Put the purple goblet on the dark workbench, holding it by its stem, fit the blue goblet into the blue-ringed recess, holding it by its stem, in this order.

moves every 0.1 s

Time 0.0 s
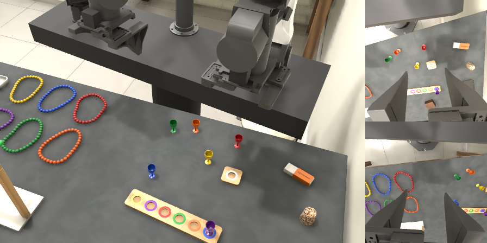C546 R465615416501600500588500453075 L532616379500600499588499453075

L500500500500500500460
R497500502 L497503495500505498460
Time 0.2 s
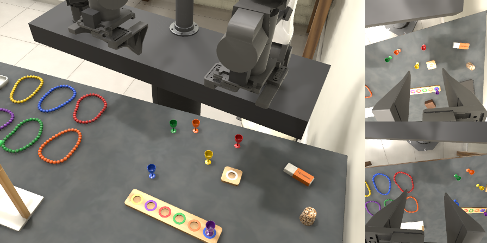C546 R465615416501600500588500453075 L532616378501600499588499452053

R493500504 L492507487500512496460
R484500510 L487509480500519493467
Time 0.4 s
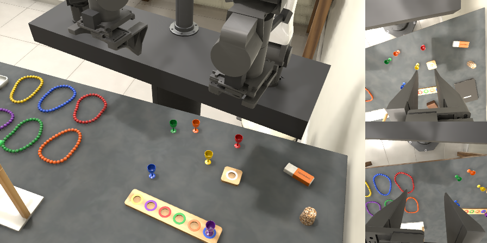C546 R464616416500600501588500453075 L531617377503600500584497446022

R473498514 L484509475499522493500
R462496520 L483509475499522493500
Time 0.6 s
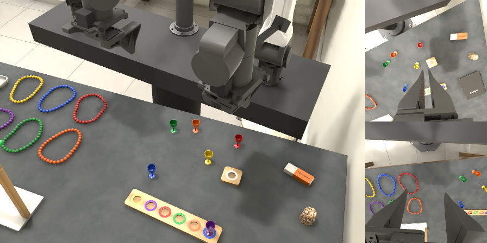C546 R459616419500600501588501453075 L529619373508600499576494436009

R454496524 L484510476499521493500
R447497529 L484510476499521493500
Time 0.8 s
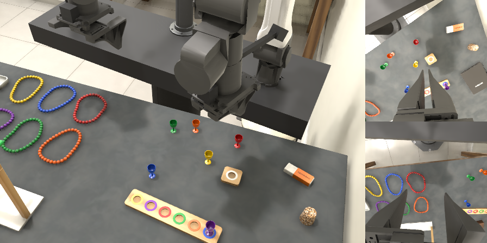C546 R451616423500600501588500453075 L526620369512599498568491427009

R443498532 L484510475499521493500
R443499533 L484510474499522492500
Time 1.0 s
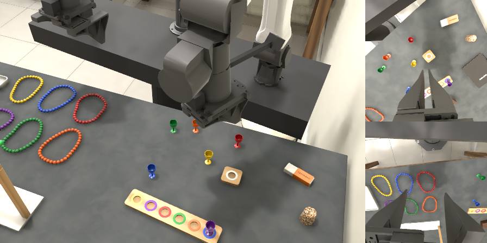C546 R441616428500600500588500453075 L524622366515599496558488419009

R444498534 L484511474499522492500
R449498532 L483512475499522492500
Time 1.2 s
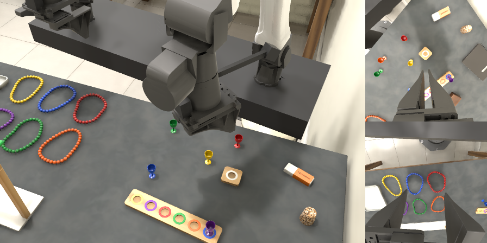C546 R432615433500600501588500453075 L522624362519598494547486413009

R455498529 L483512475500521492500
R465499522 L483513474500521492500
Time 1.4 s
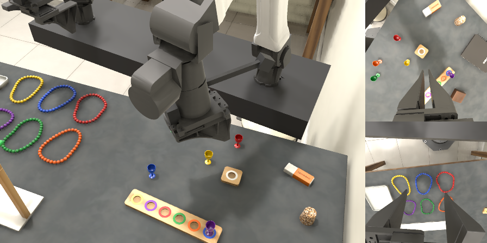C546 R425615437500600500588500453075 L519626358523597492535484408009

R475499516 L483513473500521491500
R485500510 L483514473500521491500
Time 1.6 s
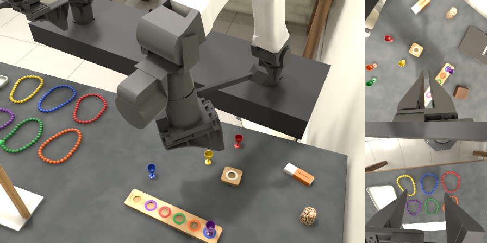C546 R421615440500600500588500453075 L517628354527596489523483404009

R492500506 L482515473500521490500
L483516472500521490500
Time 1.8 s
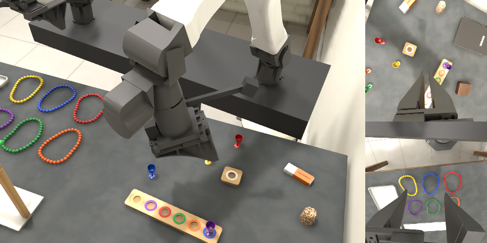C546 R419615440500600501588500453075 L514630349531594486511482402009

L484517473500520490500
R500499502 L484518473501520490500
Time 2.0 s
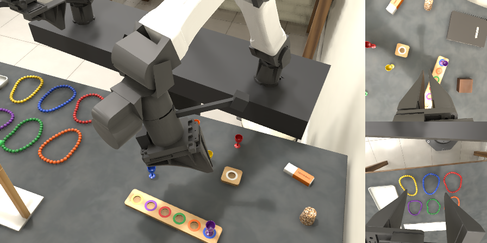C546 R419615440500600501588500453075 L512633345534592483498482402009

L484519473502520489500
L486521473502520488500
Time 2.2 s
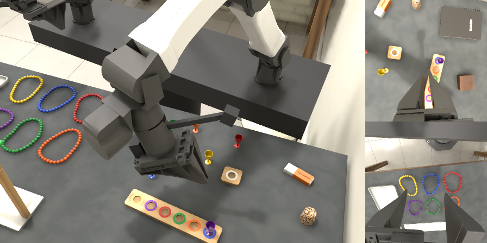C546 R419615440500600501588500453075 L510635342537591481489484402009

L488524474503519487500
L490526476504518487500
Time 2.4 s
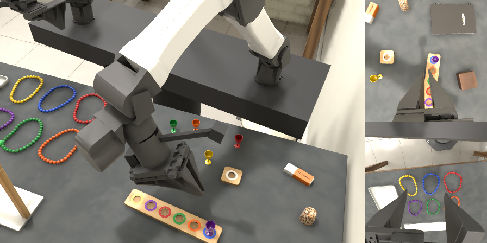C546 R419615440500600501588500453075 L508640337542588478475488404009

L491528478504517487500
L493524481504514489500
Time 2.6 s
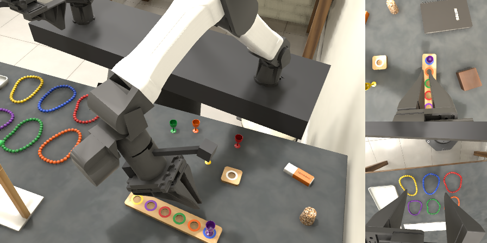C546 R419615440500600501588500453075 L507644334546585476465493407009

L495519486503511491500
L496512490
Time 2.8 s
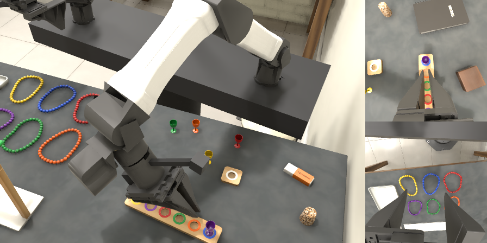C546 R419615440500600501588500453075 L507646332548584476461496408009

L497507494501504497500
hold
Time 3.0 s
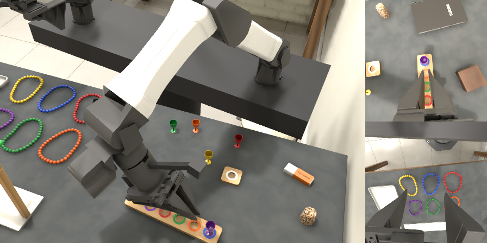C546 R419615440500600501588500453075 L506647331549584475458497409009

hold
L500504499
L507511499500500498500
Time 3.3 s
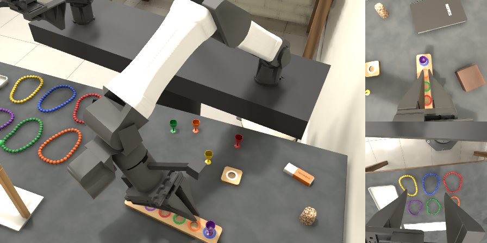C546 R419615440500600501588500453075 L506647331549584475458497409009

L513520499501500497500
L517527501
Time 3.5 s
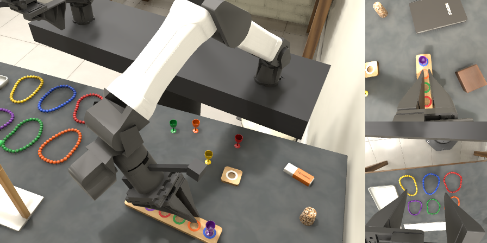C546 R419615440500600501588500453075 L507649330549583475458497409009

L518527500
L514522499
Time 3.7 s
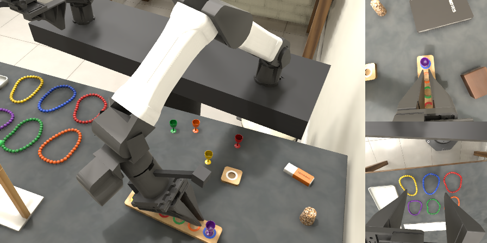C546 R419615440500600501588500453075 L510654330550583475458498409009

L510516499
L506510499
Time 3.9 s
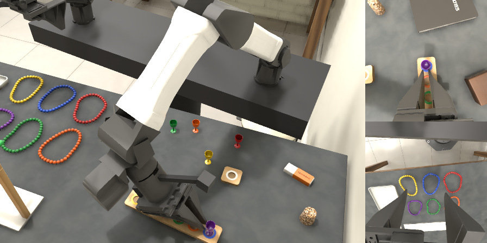C546 R419615440500600501588500453075 L511656330550583475459498409009

hold
hold
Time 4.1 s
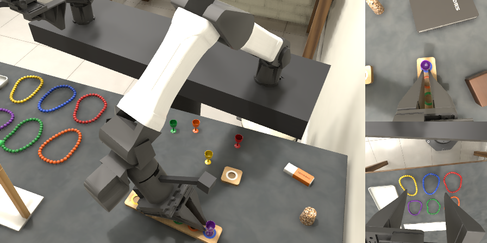C546 R419615440500600501588500453075 L511656330550583475459498409009

L504504498501499500500
L504503496501499502500
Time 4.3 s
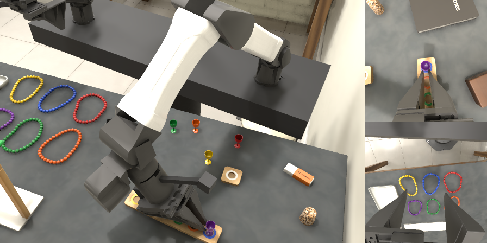C546 R419615440500600501588500453075 L512656330549583476459498409009

L505503495501499502500
L505503495501499502500
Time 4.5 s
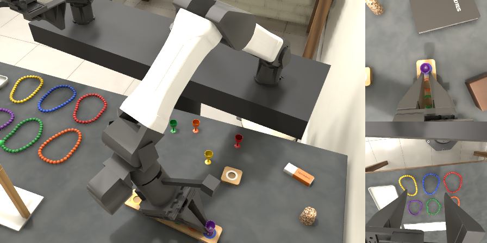C546 R419615440500600501588500453075 L512656329549584476460498409009

hold
L503502498501499501500
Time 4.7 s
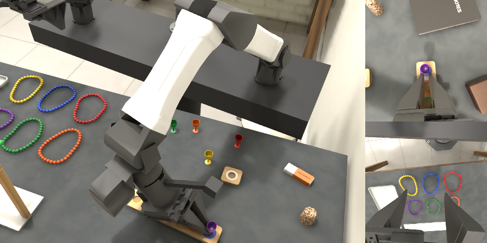C546 R419615440500600501588500453075 L513657329549584477460498408009

L502502498
hold
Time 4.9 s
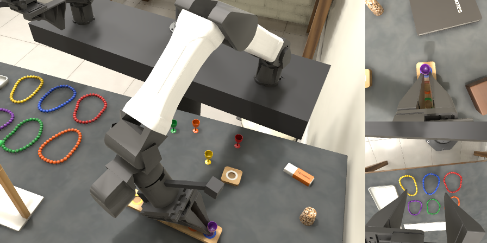C546 R419615440500600501588500453075 L513657329549584477460498408009

hold
L500501499500500501500
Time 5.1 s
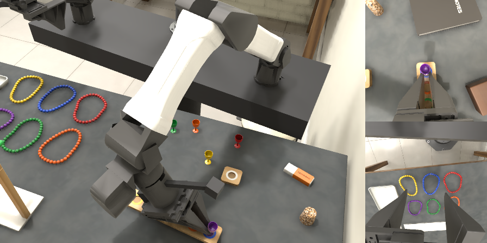C546 R419615440500600501588500453075 L513657329549584477460498408009

hold
hold
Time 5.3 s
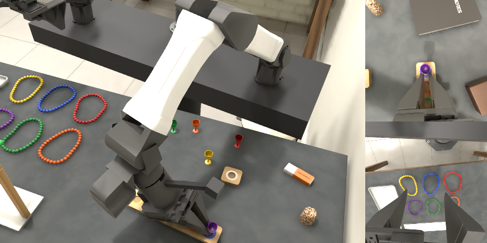C546 R419615440500600501588500453075 L513657328548584477460498408009

hold
L500500500
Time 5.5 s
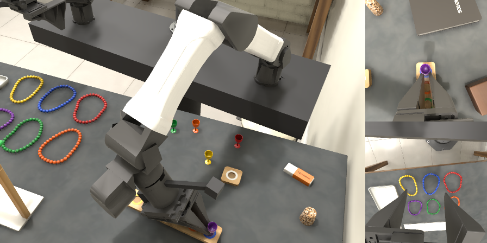C546 R419615440500600501588500453075 L513657328548584477460498408009

L500499500500500500497
hold
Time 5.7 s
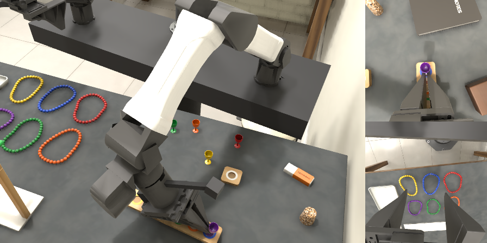C546 R419615440500600501588500453075 L513657329548584477460498408003

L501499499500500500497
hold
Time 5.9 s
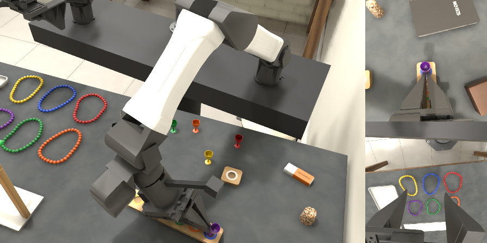C546 R419615440500600501588500453075 L514656328549584476460498408002

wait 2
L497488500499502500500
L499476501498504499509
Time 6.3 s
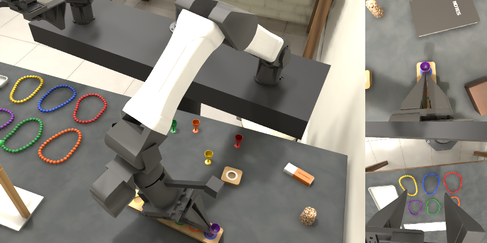C546 R419615440500600501588500453075 L513656328549584476460498409001

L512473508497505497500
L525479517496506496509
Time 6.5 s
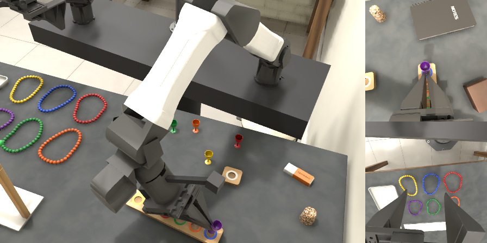C546 R419615440500600501588500453075 L515652329550583474458497409002

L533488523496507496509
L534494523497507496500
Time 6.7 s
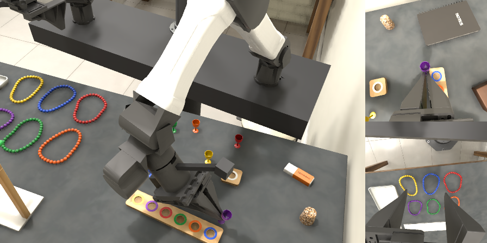C546 R419615440500600501588500453075 L520650333551581471454497411003

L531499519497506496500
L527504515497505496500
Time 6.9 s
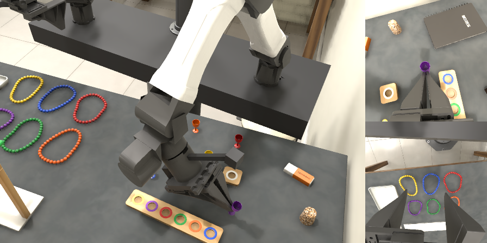C546 R419615440500600501588500453075 L525650337552579468451497413002

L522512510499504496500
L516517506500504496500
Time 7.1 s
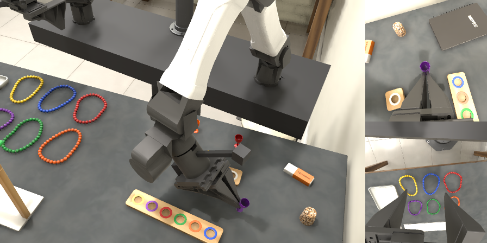C546 R419615440500600501588500453075 L528652339552578466449497414002

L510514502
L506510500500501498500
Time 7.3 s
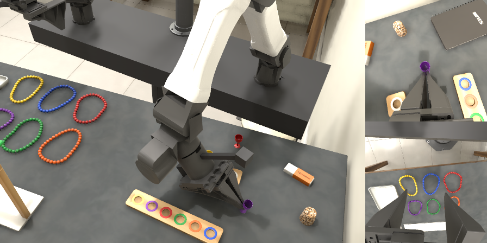C546 R419615440500600501588500453075 L530655340553578465447498415002

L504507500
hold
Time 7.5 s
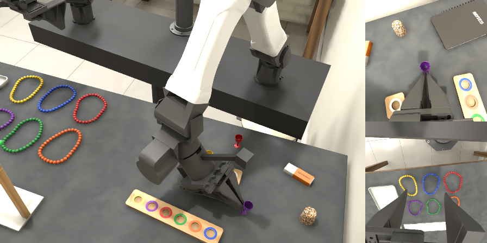C546 R419615440500600501588500453075 L531656339553578465447498415002

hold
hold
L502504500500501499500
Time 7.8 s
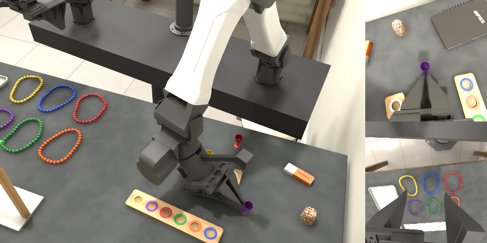C546 R419615440500600501588500453075 L531656340553578465447499415002

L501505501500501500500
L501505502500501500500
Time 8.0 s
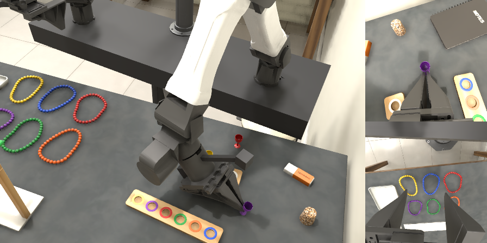C546 R419615440500600501588500453075 L530657339552578465446498416002

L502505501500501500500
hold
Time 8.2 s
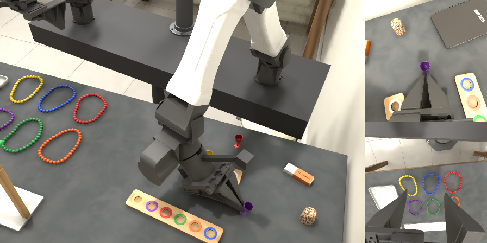C546 R419615440500600501588500453075 L531657340552578465446497416002

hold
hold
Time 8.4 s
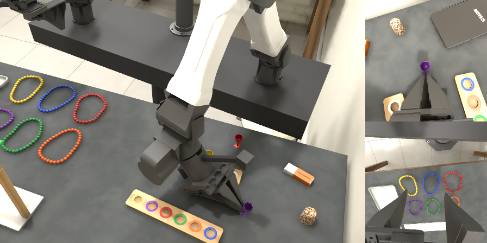C546 R419615440500600501588500453075 L531657340552578464446497416002

L500501501500500500522
L500500500
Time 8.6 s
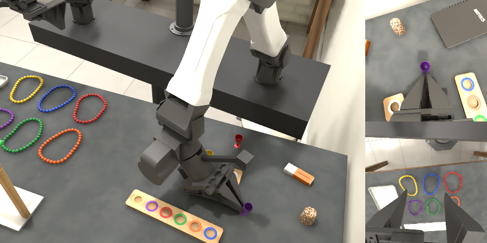C546 R419615440500600501588500453075 L530657340552578464446497416013

hold
L498500501
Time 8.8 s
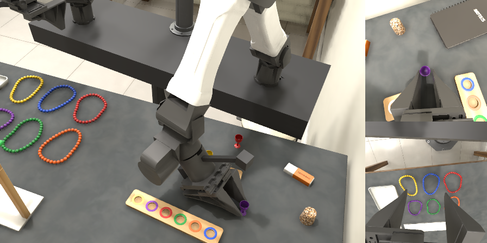C546 R419615440500600501588500453075 L531657340552578464446497416024

L492501504
L486498508
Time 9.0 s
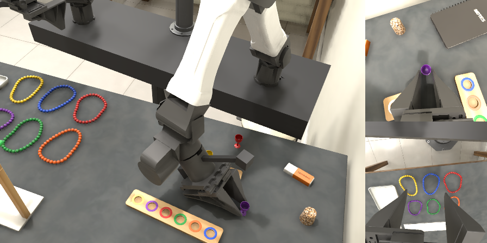C546 R419615440500600501588500453075 L530657340552578464446497416024

L479485510500501501500
L476471511499502502500
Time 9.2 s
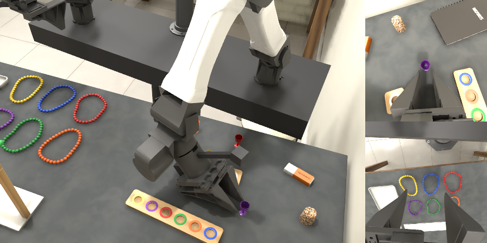C546 R419615440500600501588500453075 L527656342552578464446497416024

L472466514499502503500
L466467516499503503496
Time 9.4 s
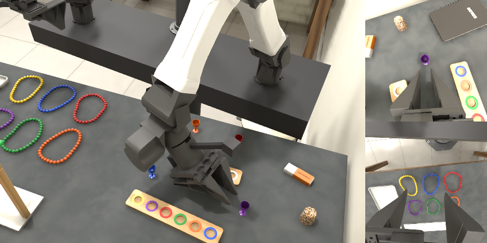C546 R419615440500600501588500453075 L523651344551578464445498417024

L458481520500504502500
L453494523502504501496
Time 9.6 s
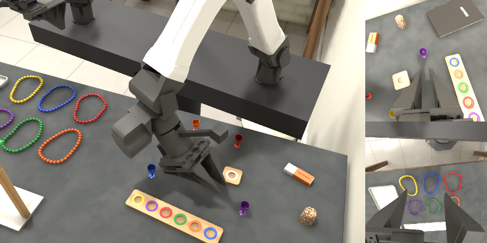C546 R419615440500600501588500453075 L517647347550578462443497418020

L451501526502504500500
L450505528502504499496
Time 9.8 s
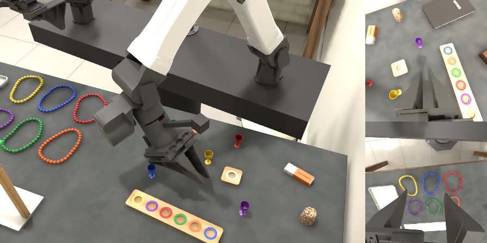C546 R419615440500600501588500453075 L509646351548579462441497419016

L450505529502504499500
L451504529502504500497
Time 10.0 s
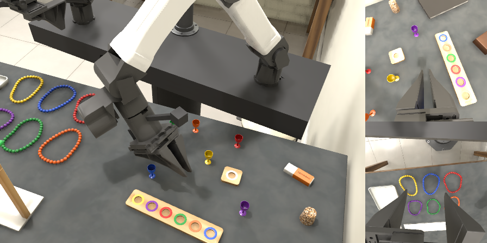C546 R419615440500600501588500453075 L500647356547579461439498421012

L452504528502504500500
L455504527501503500500
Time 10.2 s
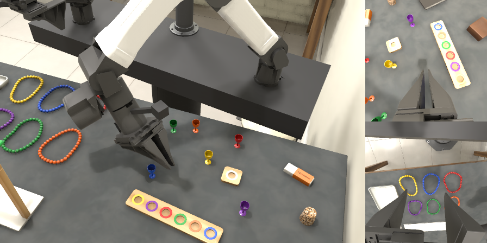C546 R419615440500600501588500453075 L494647359546579460437498422008

L461507523501503500500
L470508518
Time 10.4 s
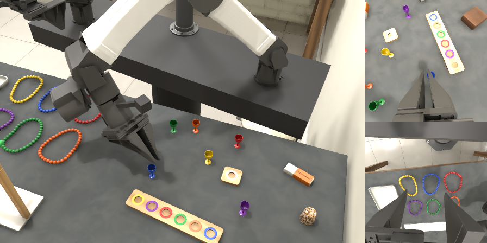C546 R419615440500600501588500453075 L485648364545580459435497424008

L480508513501502499500
L486507509501501499503
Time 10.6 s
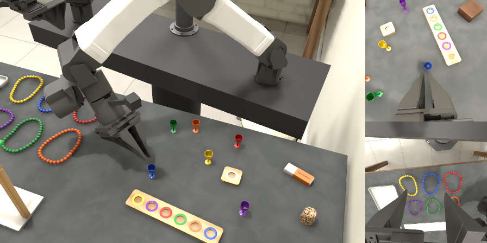C546 R419615440500600501588500453075 L481648366544580459435497424008

L493506506501500499503
L496505504501500500497
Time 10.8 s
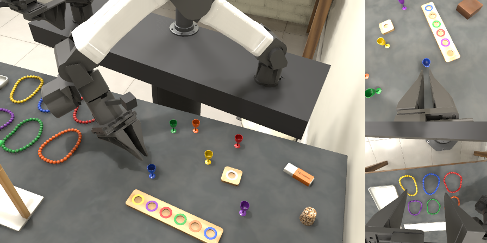C546 R419615440500600501588500453075 L479649367544580459434498425011

hold
hold
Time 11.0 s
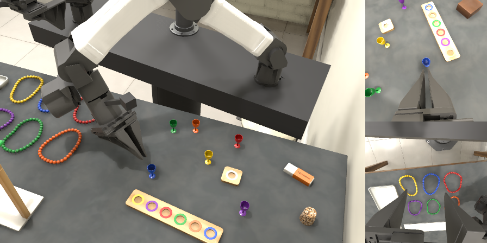C546 R419615440500600501588500453075 L479649367544580459434498425007

hold
hold
L504511498500500499497
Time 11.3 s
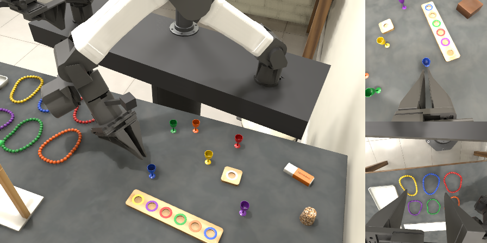C546 R419615440500600501588500453075 L479649367544580459434498425000

L508519493
L509525492500500498508
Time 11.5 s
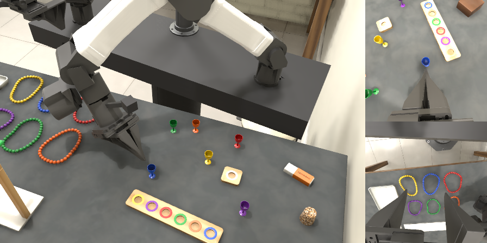C546 R419615440500600501588500453075 L480652366544580459434497425000

L510526492500500498500
L509522493
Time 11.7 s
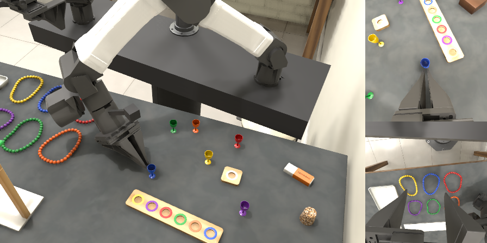C546 R419615440500600501588500453075 L481656365544580459434497425006

L507515495
hold
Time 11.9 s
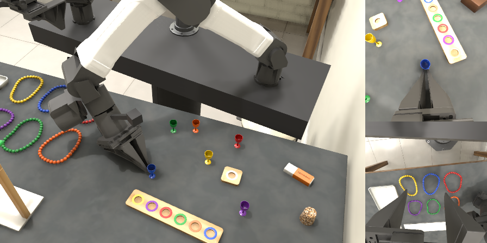C546 R419615440500600501588500453075 L482657364544580459434497425006

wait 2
L504504497501499499500
L505503496502498500500
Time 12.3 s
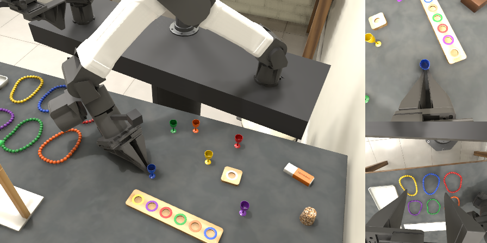C546 R419615440500600501588500453075 L482657364544580459435497424006

L506503496503498500500
L505503496503498500500
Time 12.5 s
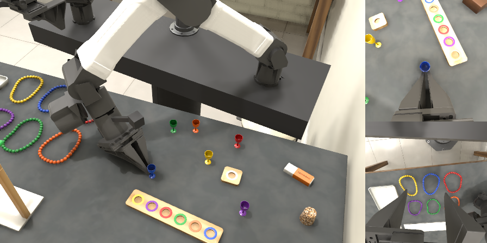C546 R419615440500600501588500453075 L483658363544581461436498423006

L505502497
L504502497502499500500
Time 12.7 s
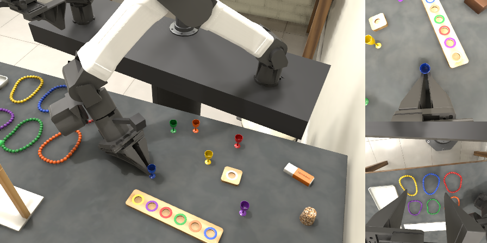C546 R419615440500600501588500453075 L483658363545581462436499423006

hold
hold
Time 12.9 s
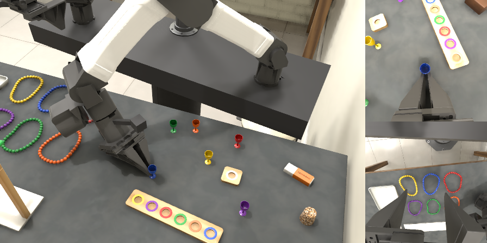C546 R419615440500600501588500453075 L483658362545581462437499423006

hold
L503500499500498501500
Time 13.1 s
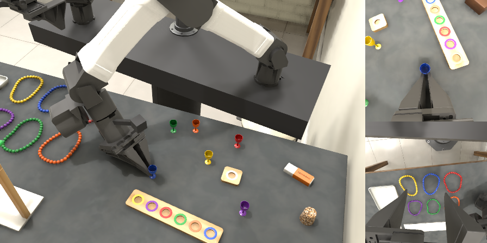C546 R419615440500600501588500453075 L484658362545581462437499423006

L504500497499497501500
L504500497498496501500
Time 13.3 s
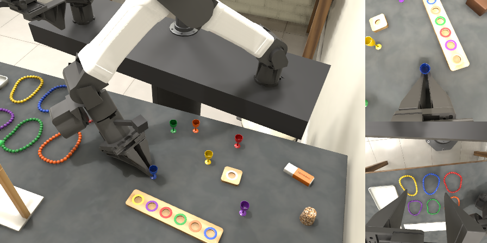C546 R419615440500600501588500453075 L484658362545581463438499422006

hold
L502500499499498501500
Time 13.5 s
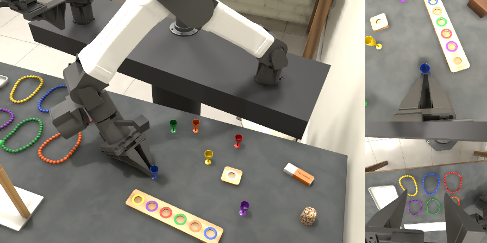C546 R419615440500600501588500453075 L484658362545581463439498421006

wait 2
L501500499
L500500500500500500497
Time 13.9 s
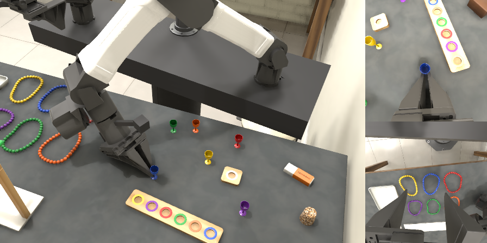C546 R419615440500600501588500453075 L484658362545581463439498421006

hold
hold
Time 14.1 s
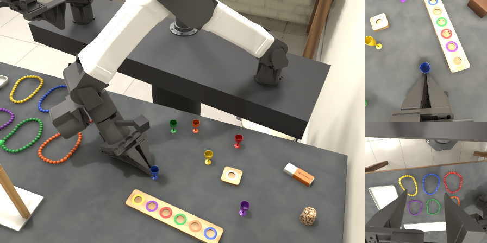C546 R419615440500600501588500453075 L484658362545581463439498421002

hold
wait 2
L500487499500499501500
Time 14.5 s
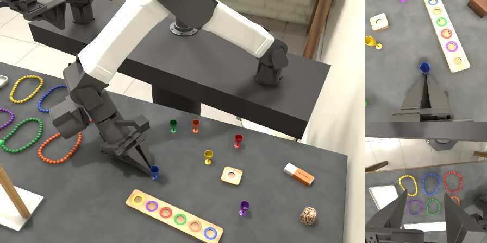C546 R419615440500600501588500453075 L484658362545581463439498421002

L502475497500498502500
L510471487500496503500
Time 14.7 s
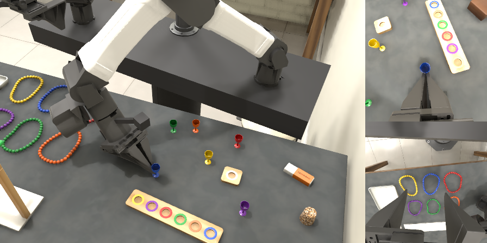C546 R419615440500600501588500453075 L486655362546581464440499420002

L520474474500495504500
L530481463501494504500
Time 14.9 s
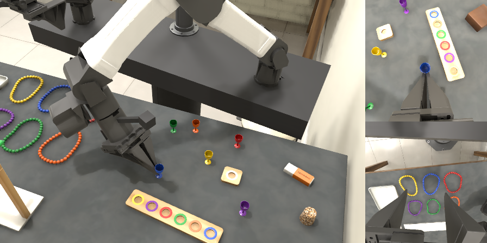C546 R419615440500600501588500453075 L489651357545582465442497418002

L537488458501494503500
L537492456501494503500
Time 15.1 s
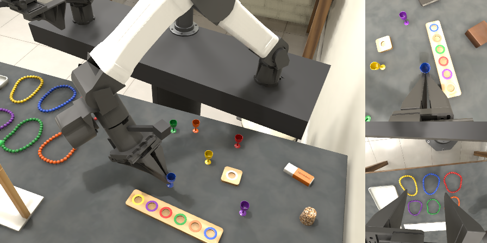C546 R419615440500600501588500453075 L495650349546583467445497416002

L536495456500494503500
L532498459501494502500
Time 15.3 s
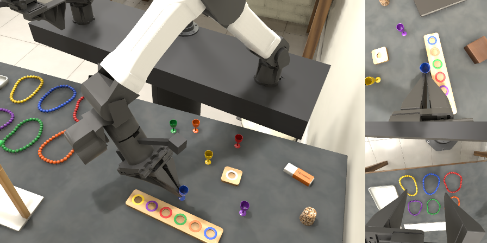C546 R419615440500600501588500453075 L501650342546583469448496414002

L530501462502494502500
L525504466502495502500
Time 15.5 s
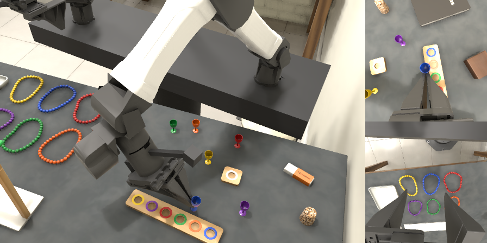C546 R419615440500600501588500453075 L506649336546584472452497413002

L521509470502496502500
L518517481503497500500
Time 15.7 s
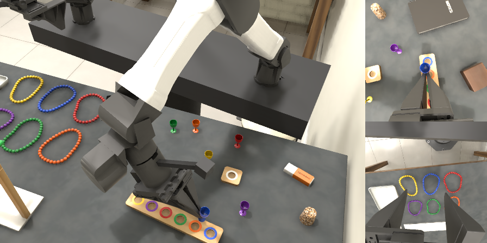C546 R419615440500600501588500453075 L510650331546585473453497412002

L515522490503497499500
L510520495
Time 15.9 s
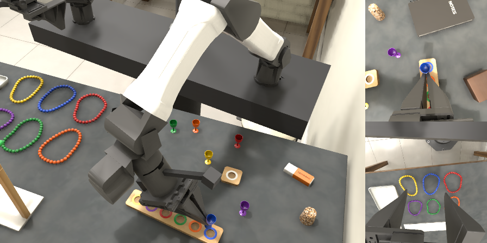C546 R419615440500600501588500453075 L512652330547585475455498411002

L505514497
L503509498
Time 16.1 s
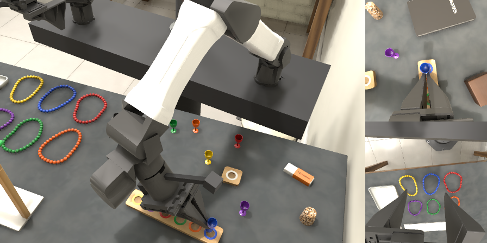C546 R419615440500600501588500453075 L513654329547585475455498411002

hold
hold
hold
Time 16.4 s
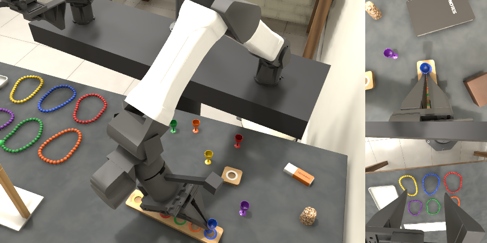C546 R419615440500600501588500453075 L513654329547585474455497411002

L502506500502499502500
L502506498502499504500
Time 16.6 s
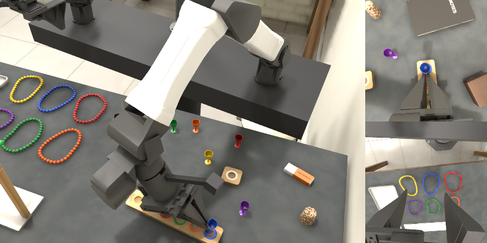C546 R419615440500600501588500453075 L513655329546585475456497410002

L502507497503498505500
L501507498503498505500
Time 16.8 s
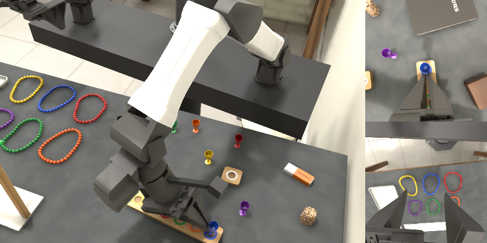C546 R419615440500600501588500453075 L513656328544587477457498410002

L500506498502499505500
hold
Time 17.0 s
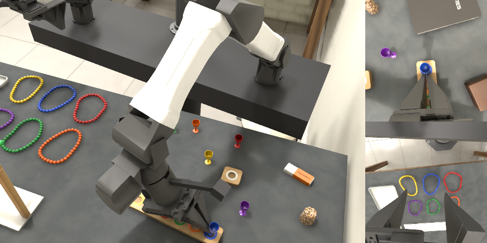C546 R419615440500600501588500453075 L513657328542588478458497409002

L500503498501500503500
hold
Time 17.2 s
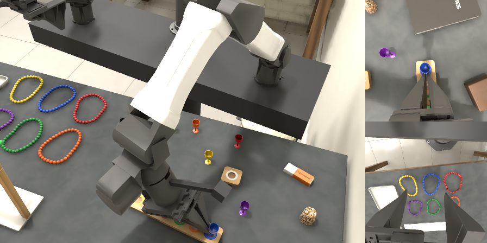C546 R419615440500600501588500453075 L513657328541588478458497409002

hold
L500502499
hold
L502500499500499501500
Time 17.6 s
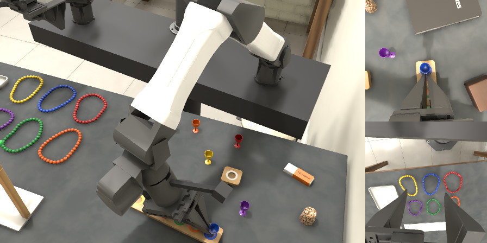C546 R419615440500600501588500453075 L513657328541589478458498409002

L503499498500499500500
hold
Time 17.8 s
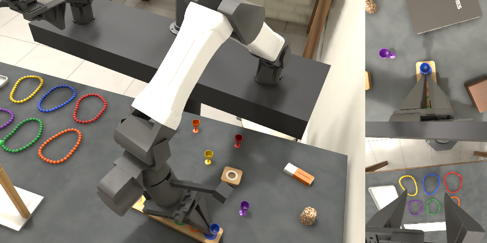C546 R419615440500600501588500453075 L513657328541589479458498409002

hold
hold
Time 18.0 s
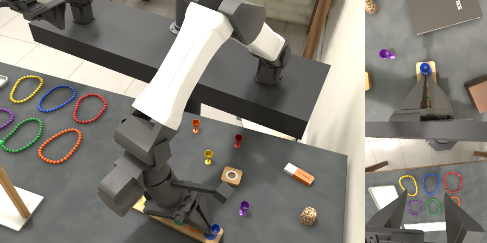C546 R419615440500600501588500453075 L514657328541589479458498409002

L501500499500500500522
L500500500
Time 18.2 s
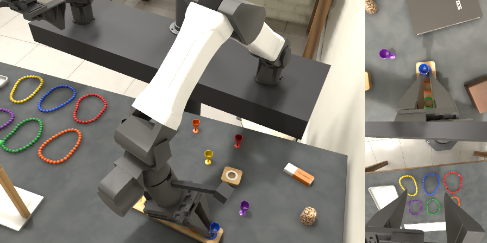C546 R419615440500600501588500453075 L514657328541589479458498409022

hold
L500500500
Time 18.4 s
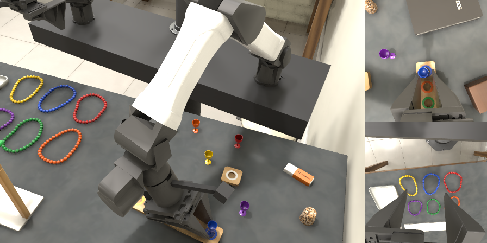C546 R419615440500600501588500453075 L514657328541589479458498409024

L494501504
L487500508501500500500
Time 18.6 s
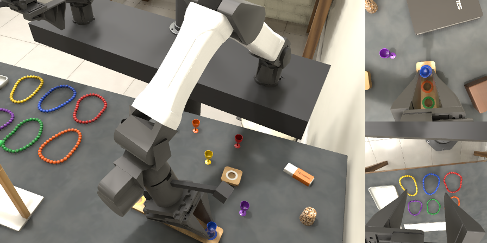C546 R419615440500600501588500453075 L513657329541588479458498409024

L480489510
L476476510500501502500
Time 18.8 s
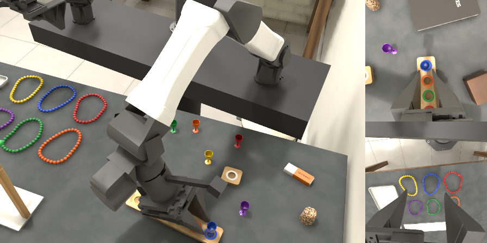C546 R419615440500600501588500453075 L510654330541589479458498409024

L479465510499501502500
L484457513499500501540
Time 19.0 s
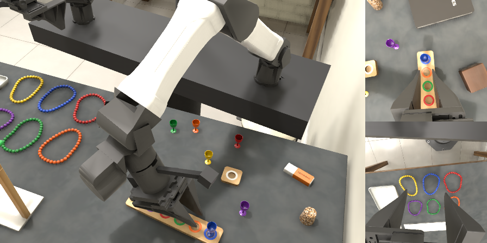C546 R419615440500600501588500453075 L507650332541589479457498410024

L487452515499499502540
L487451516498499502540
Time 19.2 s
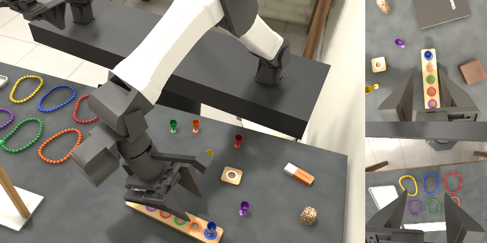C546 R419615440500600501588500453075 L505643335542588479458499409062

L489457515498500503523
L490466513
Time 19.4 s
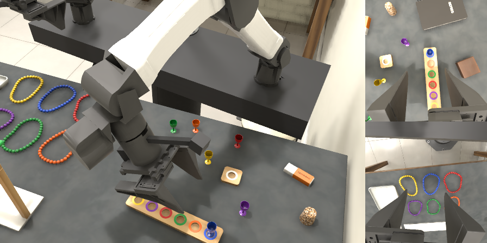C546 R419615440500600501588500453075 L503636337541588478458498409075

L493476510499500502500
L495483507
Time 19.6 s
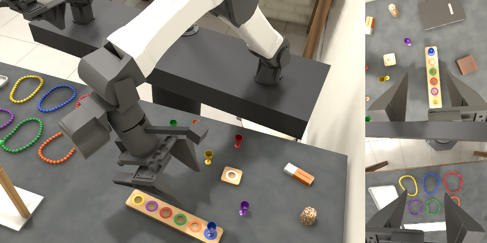C546 R419615440500600501588500453075 L503633339541588478458498409075

hold
hold
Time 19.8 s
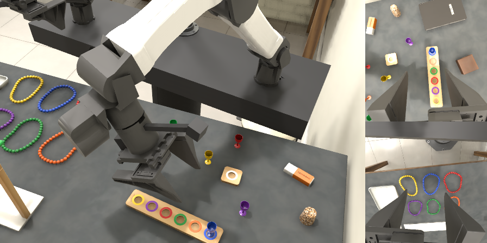C546 R419615440500600501588500453075 L503633339542588479458498409075

L496492501
hold
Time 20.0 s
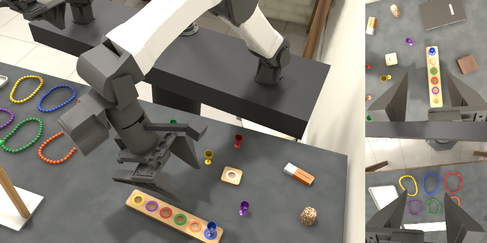C546 R419615440500600501588500453075 L503633339542588479458498409075

hold
hold
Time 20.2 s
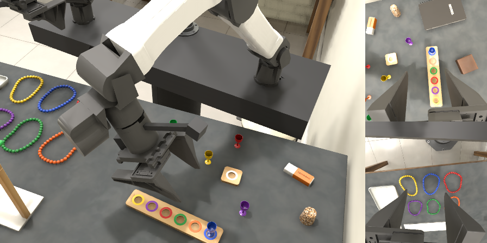C546 R419615440500600501588500453075 L503633339542588479458498409075

hold
hold
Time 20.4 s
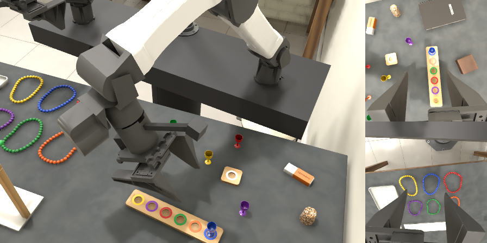C546 R419615440500600501588500453075 L503633339542588479458498409075

hold
hold
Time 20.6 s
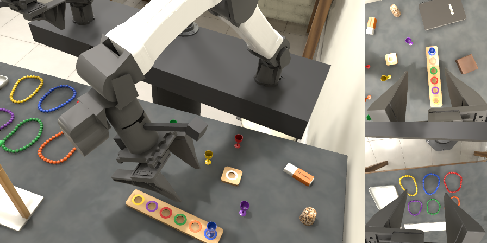C546 R419615440500600501588500453075 L503633339542588479458498409075

hold
hold
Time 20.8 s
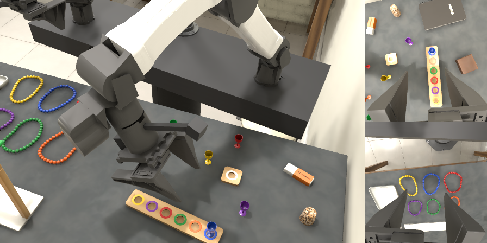C546 R419615440500600501588500453075 L503633339542588479458498409075

done
